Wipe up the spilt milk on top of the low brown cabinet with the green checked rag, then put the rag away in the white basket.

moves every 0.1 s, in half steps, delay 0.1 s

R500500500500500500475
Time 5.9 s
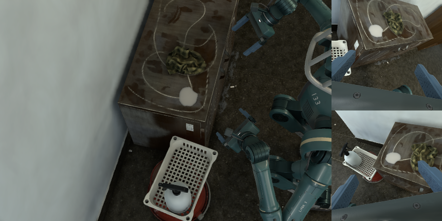C564 R541852488429567477471502596110e609859553 L529875416467557575571462560110e567889318

R491510505499502498500 L498500488
R477524514501506496500 L496500468
R458542526501514491500 L491500440
R440560536501518489500 L487500414e577494457
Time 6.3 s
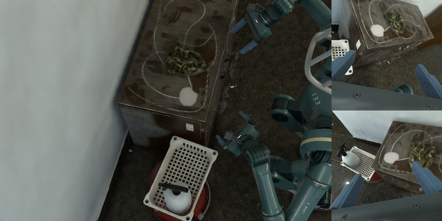C564 R538855490430568479473502596086e609860553 L529875412467557575571462560110e570888316

R430572543500522487500 L484500398e581512472
R425578547501524485500 L483502392
R425578547501524485500 L484502398
R427578546501522485500 L486502408
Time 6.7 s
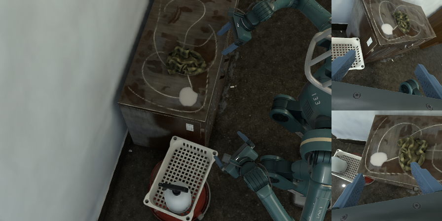C564 R523870498435575490489503599085e606865551 L526875391467557575571462559110e585889310

R427576546501524485500 L489500426
R425576547502524487500 L491502446
R424576545500524487500 L495500470
R427576546500524487500 L498502488
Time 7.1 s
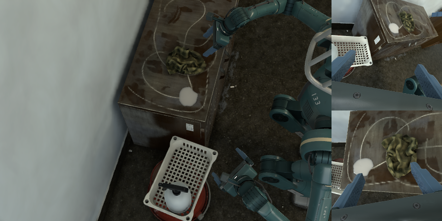C564 R508886508443582501506503600085e599870546 L523875377467557575571462559110e592893311

R430570543502522487500
R435564539502520487500
R449552531501516491500
R465536522500512494500
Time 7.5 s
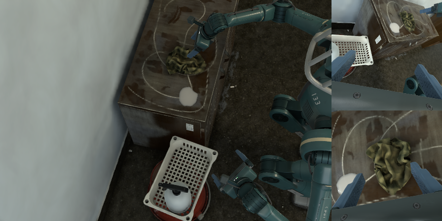C564 R494901517452587509521501598085e589872538 L523875376467557575571462560110e592893311

R479520513501508497500
hold
hold
hold
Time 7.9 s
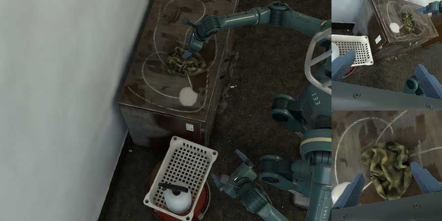C564 R491904519454588512525500597085e585872535 L523875376467557575571462560110e592893311

R498502501
R496516501
R496534499
R494554500
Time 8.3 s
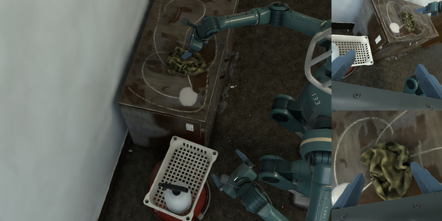C564 R490906519454588512525500597085e585873535 L523875376467557575571462560110e592893311

R492566502498500501500
R490564503
R492556502
R492550501
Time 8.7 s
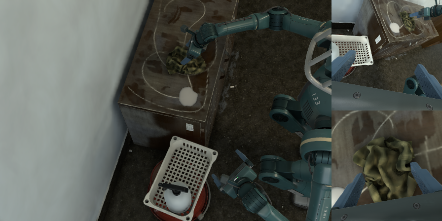C564 R488919519454588512525501597085e586877533 L523875376467557575571462560110e592893311

R494548502500500500460
R494540502500500500460
R494530502500500500490
R498518501500500500490
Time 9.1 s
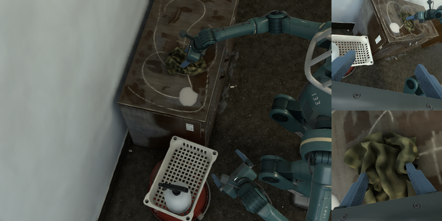C564 R487928520454588511525501597069e586880531 L523875376467557575571462560110e592893311

R500506500500500500490
R500500500500500500490
R500498500500500500490
R500500500500500500490
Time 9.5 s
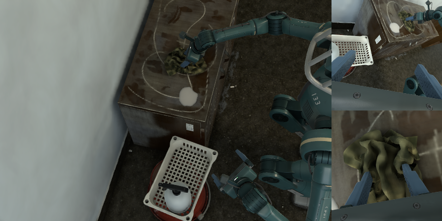C564 R487930520454588512525501597052e586881530 L523875376467557575571462560110e592893311

R500500500500500500490
R500500500500500500490
R500500500500500500490
R500500500500500500490
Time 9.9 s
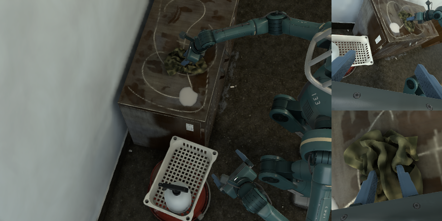C564 R487929520454588511525501597032e586881530 L523875376467557575571462560110e592893311

R500500500500500500490
R499500498500500500490
R500500500500500500491
R500500500500500500492
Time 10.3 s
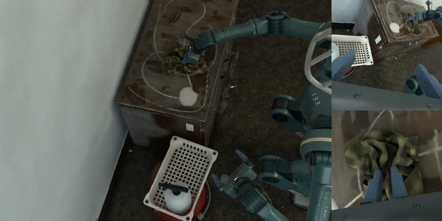C564 R487929520454588511525501597012e586881530 L523875376467557575571462560110e592893311

hold
R500500500500500500495
hold
R499486498500498500500
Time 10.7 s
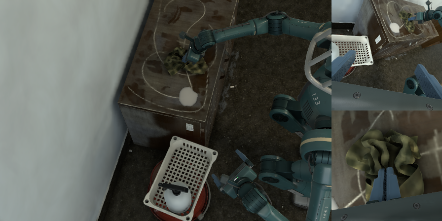C564 R487929520454588512525501597002e586881530 L523875376467557575571462560110e592893311

R501466496500496500500
R501436489500492500500
R501412485500490500500
R502398474500486500500
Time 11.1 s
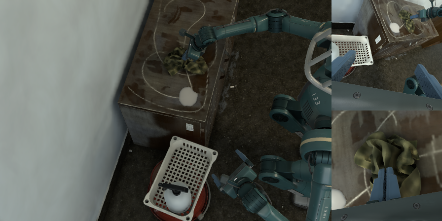C564 R487920518453588510521501598002e585879531 L523875376467557575571462560110e592893311

R504400459501484497500
R507414435501484497500
R508432413499484498500
R510458400499484498500
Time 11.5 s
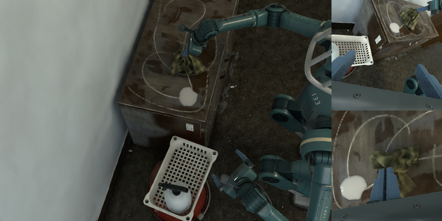C564 R488901508453588505511500599002e582871532 L523875376467557575571462560110e592893311

R512480391499484498500
R513494395500486500500
R512500404500488500500
R507502422500492500500
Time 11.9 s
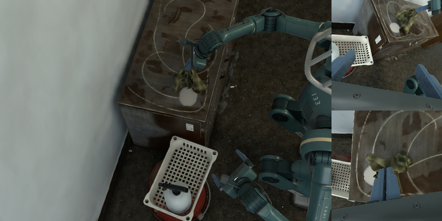C564 R491897486453589500500500600002e577871526 L523875376467557575571462560110e592893311

R505502444500494500500
R503500470
hold
R501502497499498498500
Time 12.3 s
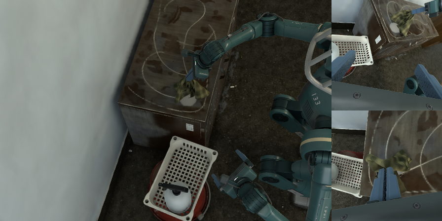C564 R492897476454589499497500600002e573871521 L523875376467557575571462560110e592893311

hold
R500500500
hold
hold
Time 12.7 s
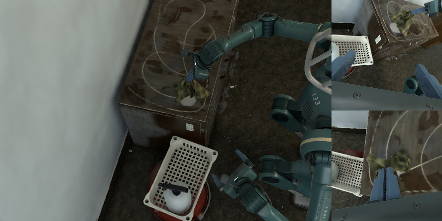C564 R492897476454589498496500600002e573871521 L523875376467557575571462560110e592893311

R500504500
R500524500
R500548500
R498570501
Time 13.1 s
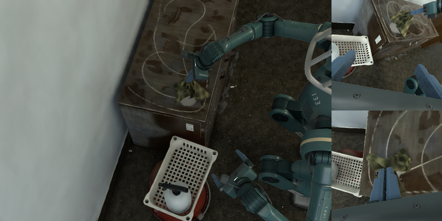C564 R492900476454589498496500600002e573872521 L523875376467557575571462560110e592893311

R498584501
R500590500
R500588500
R500574500
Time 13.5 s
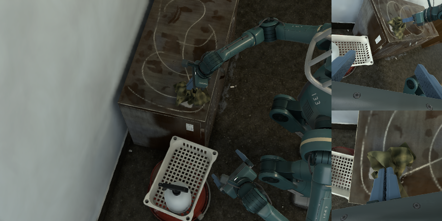C564 R492918476454589498496500600002e576879520 L523875376467557575571462560110e592893311

R501558496
R501534485
R507516475
R521506474
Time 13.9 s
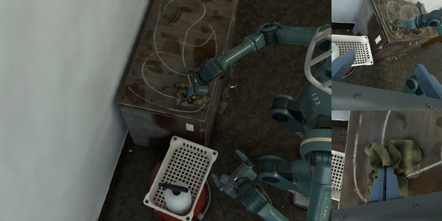C564 R492928474454589498496500600002e578884519 L523875376467557575571462560110e592893311

R537506484
R543506510
R539506532500500500500
R523506552
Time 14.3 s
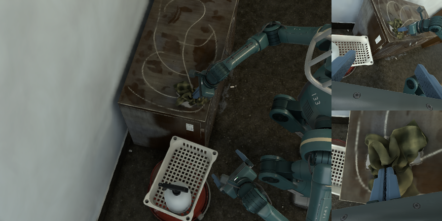C564 R499929473454589498496500600002e581886521 L523875376467557575571462559110e592893311

R501506563
R475508567
R455506558
R439506538
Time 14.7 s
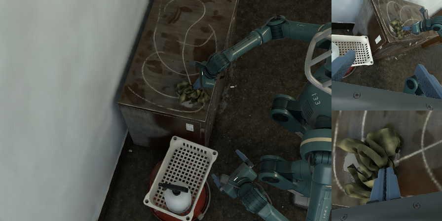C564 R498931486454589498496500600002e586885527 L523875376467557575571462560110e592893311

R429504514
R429506489
R437504466
R455504443
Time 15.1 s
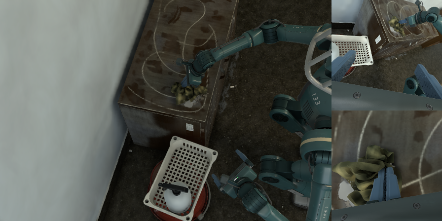C564 R484932487454589498496500600002e579882521 L523875376467557575571462560110e592893311

R471504427
R492504423
R511504423
R532504429
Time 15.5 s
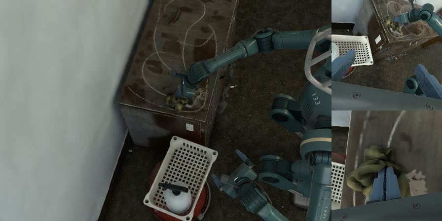C564 R479932473454589499496499600002e571881509 L523875376467557575571462560110e592893311

R548506439
R562506457
R572506477
R576506503
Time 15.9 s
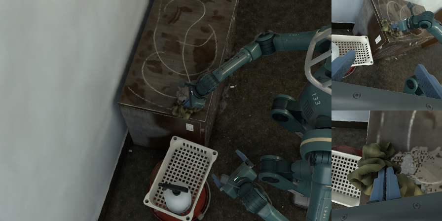C564 R489932462453588498496500600002e573884508 L523875376467557575571462559110e592893311

R575508525
R562508550
R548508565
R527508578
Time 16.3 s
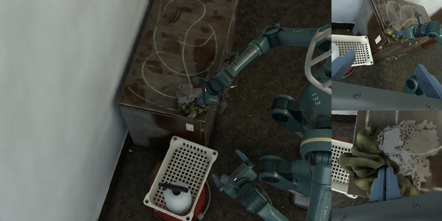C564 R502932467453588498496500600002e581888519 L523875376467557575571462559110e592893311

R509508583
R489508583
R470508579
R452508566
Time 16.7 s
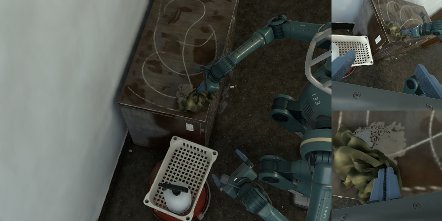C564 R502932482454589497495501600002e588886528 L524875376467557575571462559110e592893311

R438508551
R429506527
R425506503
R431506476
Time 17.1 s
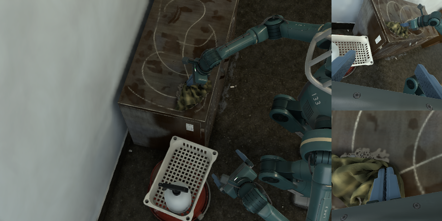C564 R490932490454589498496500600002e583883526 L524875376467557575571462560110e592893311

R441504454
R459506435
R476506426
R499504423
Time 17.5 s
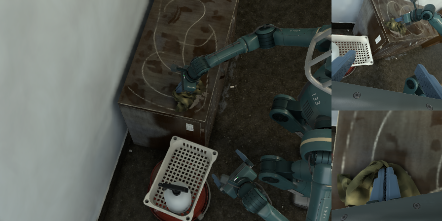C564 R479932480454589499496500600002e573880513 L523875376467557575571462560110e592893311

R518504423
R540506433
R557506448
R571506471
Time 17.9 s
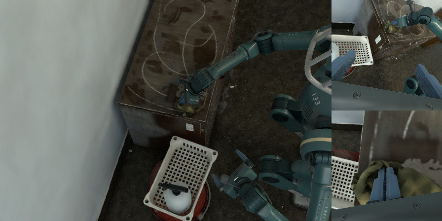C564 R483932465453588499496499600002e571882507 L523875376467557575571462560110e592893311

R576508495
R572508521
R563508545
R546508565
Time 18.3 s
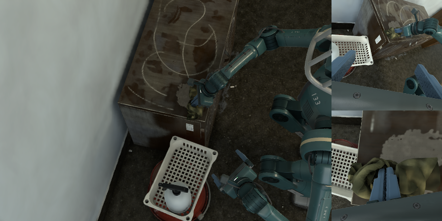C564 R497932465453588498496500600002e578886515 L523875376467557575571462559110e592893311

R526508576
R500508580 L500500500
R480510576
R459508563
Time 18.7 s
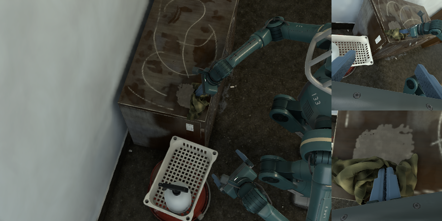C564 R501932479454588497495501600002e585885526 L524875376467557575571462559110e592893311

R446508547
R439508519
R442506495
R455506470
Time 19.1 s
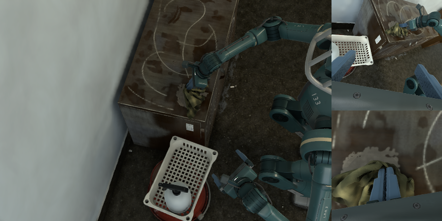C564 R490932485454589498496500600002e581882524 L524875376467557575571462560110e592893311

R472506457
R492506448
R510506451
R524506463
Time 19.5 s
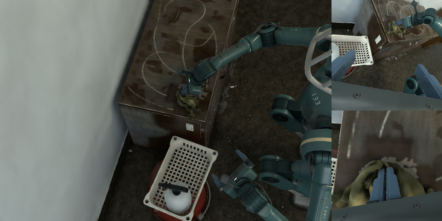C564 R485932477454589499496499600002e575882516 L524875376467557575571462560110e592893311

R530506476
R522506489
R511506496
hold
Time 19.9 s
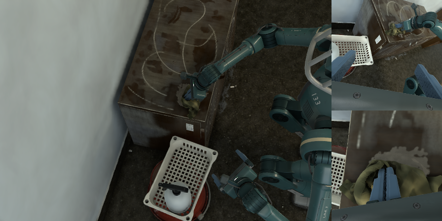C564 R489932472453588498496500600002e576883516 L524875376467557575571462560110e592893311

hold
hold
R500498500500500500500
R501484497
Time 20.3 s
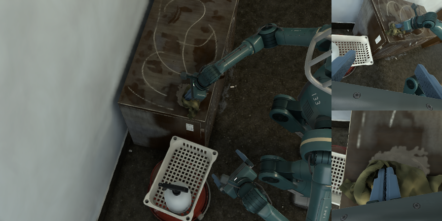C564 R489932472453588498496500600002e576883516 L524875376467557575571462560110e592893311

R503464495
R501432491498498501500
R500408487499496503500
R500394481501494502500
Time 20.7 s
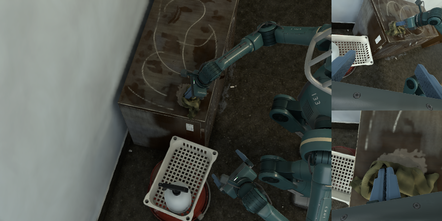C564 R489922471453588497495500600002e575881517 L523875376467557575571462560110e592893311

R500394475501494502500
R501402456499494503500
R502414439499494504500
R501436418499494504500
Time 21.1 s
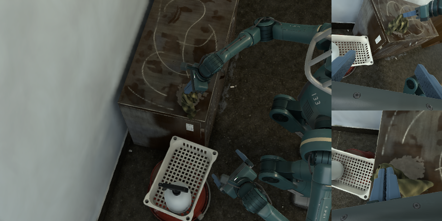C564 R489904465451587495491500600002e571872516 L523875376467557575571462560110e592893311

R501456403499494504500
R502480392499494504500
R501494391499494504500
R502516394499494504500
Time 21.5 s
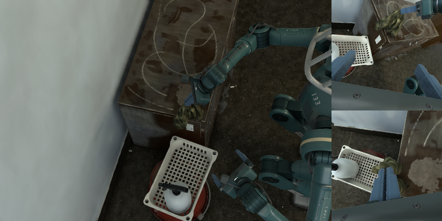C564 R490893443449586493487500599002e564867505 L523875376467557575571462560110e592893311

R502534401499494504500
R502560413499494504500
R501580430499494504500
R501594449
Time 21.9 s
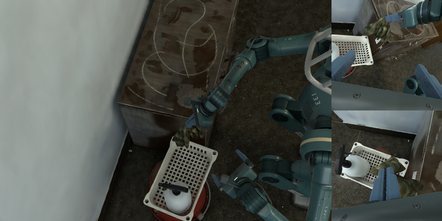C564 R490902424447584491483500598002e561869491 L523875376467557575571462560110e592893311

R501602464497494503500
R502606474497494505500
R501604483499494504500
R502594487
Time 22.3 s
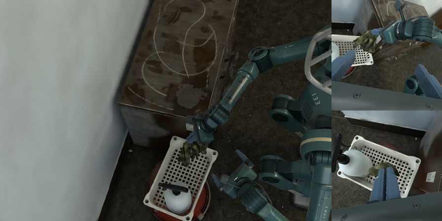C564 R490923416445583488479500598002e564878484 L523875376467557575571462560110e592893311

R501584491
R502578493
R501576497
R501576497
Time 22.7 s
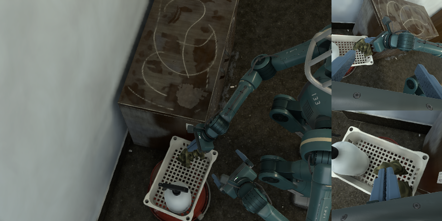C564 R490941415445582487478500598002e568885480 L523875376467557575571462560110e592893311

R500578500
R500576500
R501572502
R502558499
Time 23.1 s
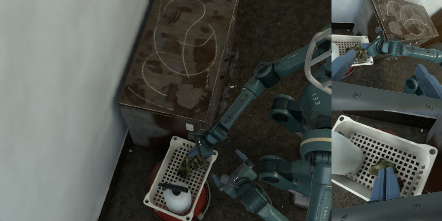C564 R490957414445582487478500598002e571889473 L523875376467557575571462560110e592893311

R502542499
R500520500
hold
hold
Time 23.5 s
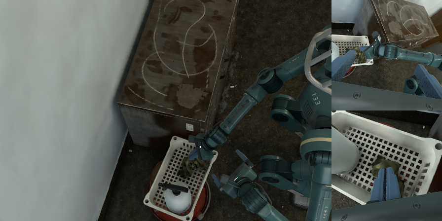C564 R491964414444582487478500598002e573891468 L523875376467557575571462560110e592893311

hold
hold
R500502500 L500502500
R500514500e500514500 L500512500e500512500
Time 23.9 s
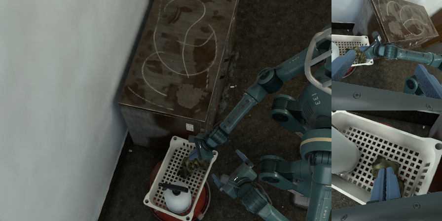C564 R491964414444582487478500598002e573891468 L523875376467557575571462560110e592893311

R500530500e501532502 L500530500e499530498
R500546500e500546500 L500546500e500544500
R500552500e501548497 L500552500e503550501
R500552500e503548495 L500552500e503550501
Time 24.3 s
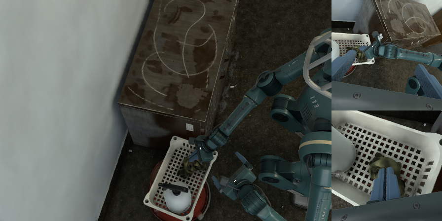C564 R491971414444582487478500598002e573896467 L524882376467557575571462560110e593898311

R500544500e501546502 L500544500e498544501
R500528500e498536507 L500528500e495532497
Re498518507 Le495514497
L500502500
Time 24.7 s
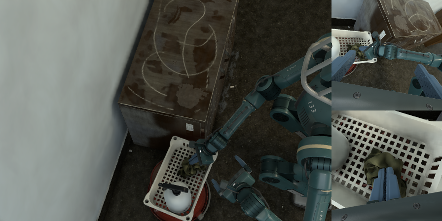C564 R491979415445582487478500598002e573906467 L523890376467557575571462560110e592907311

R500500500
hold
hold
R500500500500500500540
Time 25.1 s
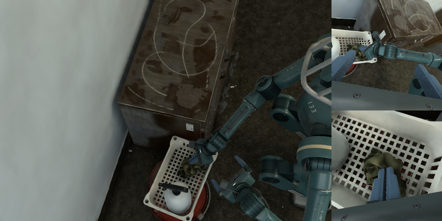C564 R491979415444582487478500598002e573906468 L523890376467557575571462560110e592908311

R500500500500500500540
R500500500500500500540
R500500500500500500534
hold
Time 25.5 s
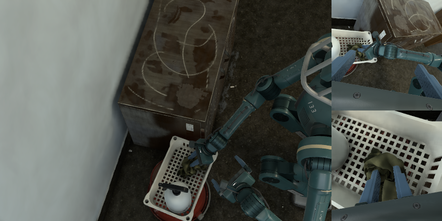C564 R491979415445582487478500598030e573906468 L523890376467557575571462560110e592908311

hold
hold
hold
hold
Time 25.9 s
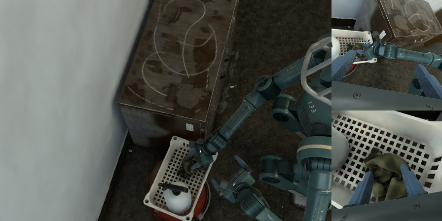C564 R491979415445582487478500598050e573906468 L523890376467557575571462560110e592908311

hold
hold
hold
hold
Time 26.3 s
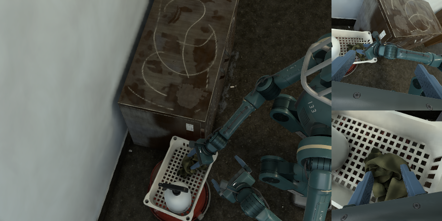C564 R491979415445582487478500598050e573906468 L523890376467557575571462560110e592908311

hold
hold
hold
hold
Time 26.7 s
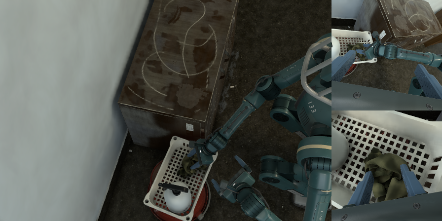C564 R491979415445582487478500598050e573906468 L523890376467557575571462560110e592908311

hold
hold
hold
hold
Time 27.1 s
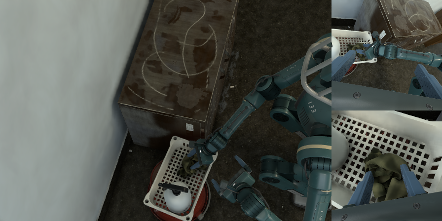C564 R491979415445582487478500598050e573906468 L523890376467557575571462560110e592908311

hold
hold
hold
hold
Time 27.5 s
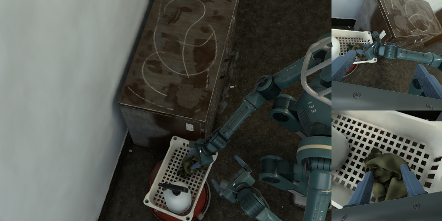C564 R491979415445582487478500598050e573906468 L523890376467557575571462560110e592908311

hold
hold
hold
hold
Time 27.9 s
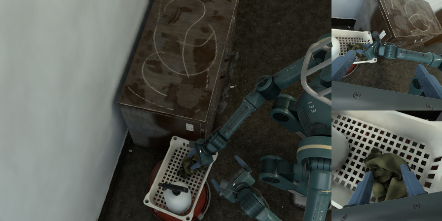C564 R491979415445582487478500598050e573906468 L523890376467557575571462560110e592908311

hold
hold
hold
hold
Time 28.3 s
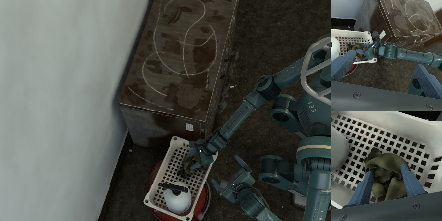C564 R491979415445582487478500598050e573906468 L523890376467557575571462560110e592908311

hold
hold
hold
hold
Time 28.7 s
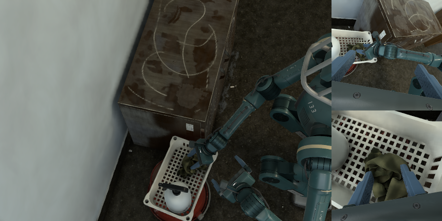C564 R491979415445582487478500598050e573906468 L523890376467557575571462560110e592908311

hold
hold
hold
hold
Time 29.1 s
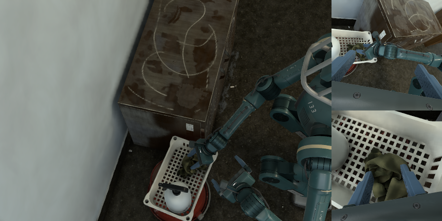C564 R491979415445582487478500598050e573906468 L523890376467557575571462560110e592908311

hold
hold
hold
hold
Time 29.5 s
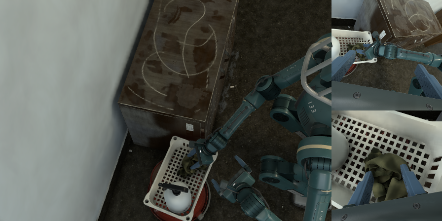C564 R491979415445582487478500598050e573906468 L523890376467557575571462560110e592908311

hold
hold
hold
hold
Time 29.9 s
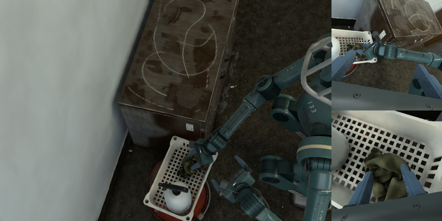C564 R491979415445582487478500598050e573906468 L523890376467557575571462560110e592908311

hold
R500494500
R503478501
R505456503
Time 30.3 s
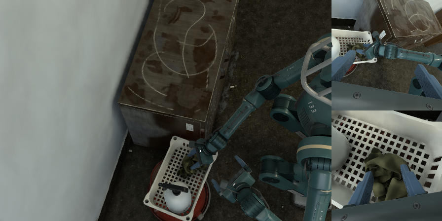C564 R491978414445582487478500598050e573906468 L523890376467557575571462560110e592908311

R509440501
R509428501500500500540
R507416502
R504404501
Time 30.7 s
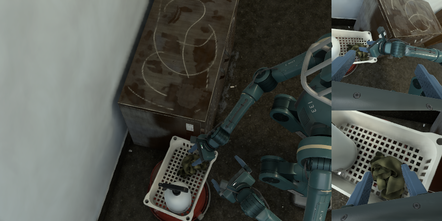C564 R493965415444582487478500598058e571905477 L523890376467557575571462559110e592908311

R503396501
R502394499
R502404499
R502418499
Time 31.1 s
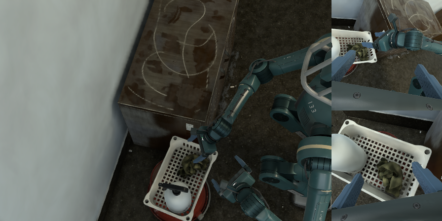C564 R493944415444582487478500598090e567899483 L523890376467557575571462559110e592908311

R500440500
R500460500
R500482500
hold
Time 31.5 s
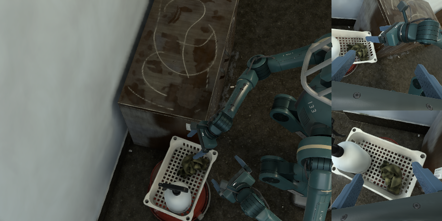C564 R493933415445582487478500598090e565893485 L523890376467557575571462559110e592908311

hold
hold
hold
hold
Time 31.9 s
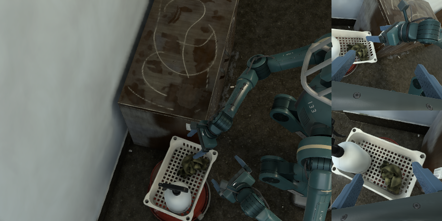C564 R493932415445582487478500598090e564893485 L523890376467557575571462560110e592908311

hold
hold
hold
hold
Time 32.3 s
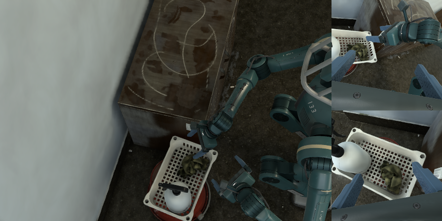C564 R493933415445582487478500598090e564893485 L523890376467557575571462560110e592908311

hold
hold
hold
hold
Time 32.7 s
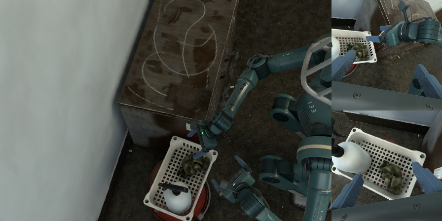C564 R493933415445582487478500598090e564893485 L523890376467557575571462560110e592908311

hold
hold
hold
hold
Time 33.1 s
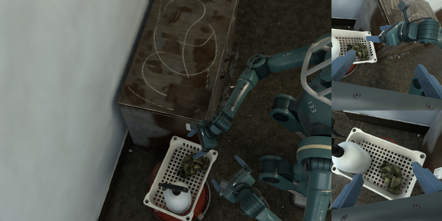C564 R493933415445582487478500598090e564893485 L523890376467557575571462560110e592908311

done
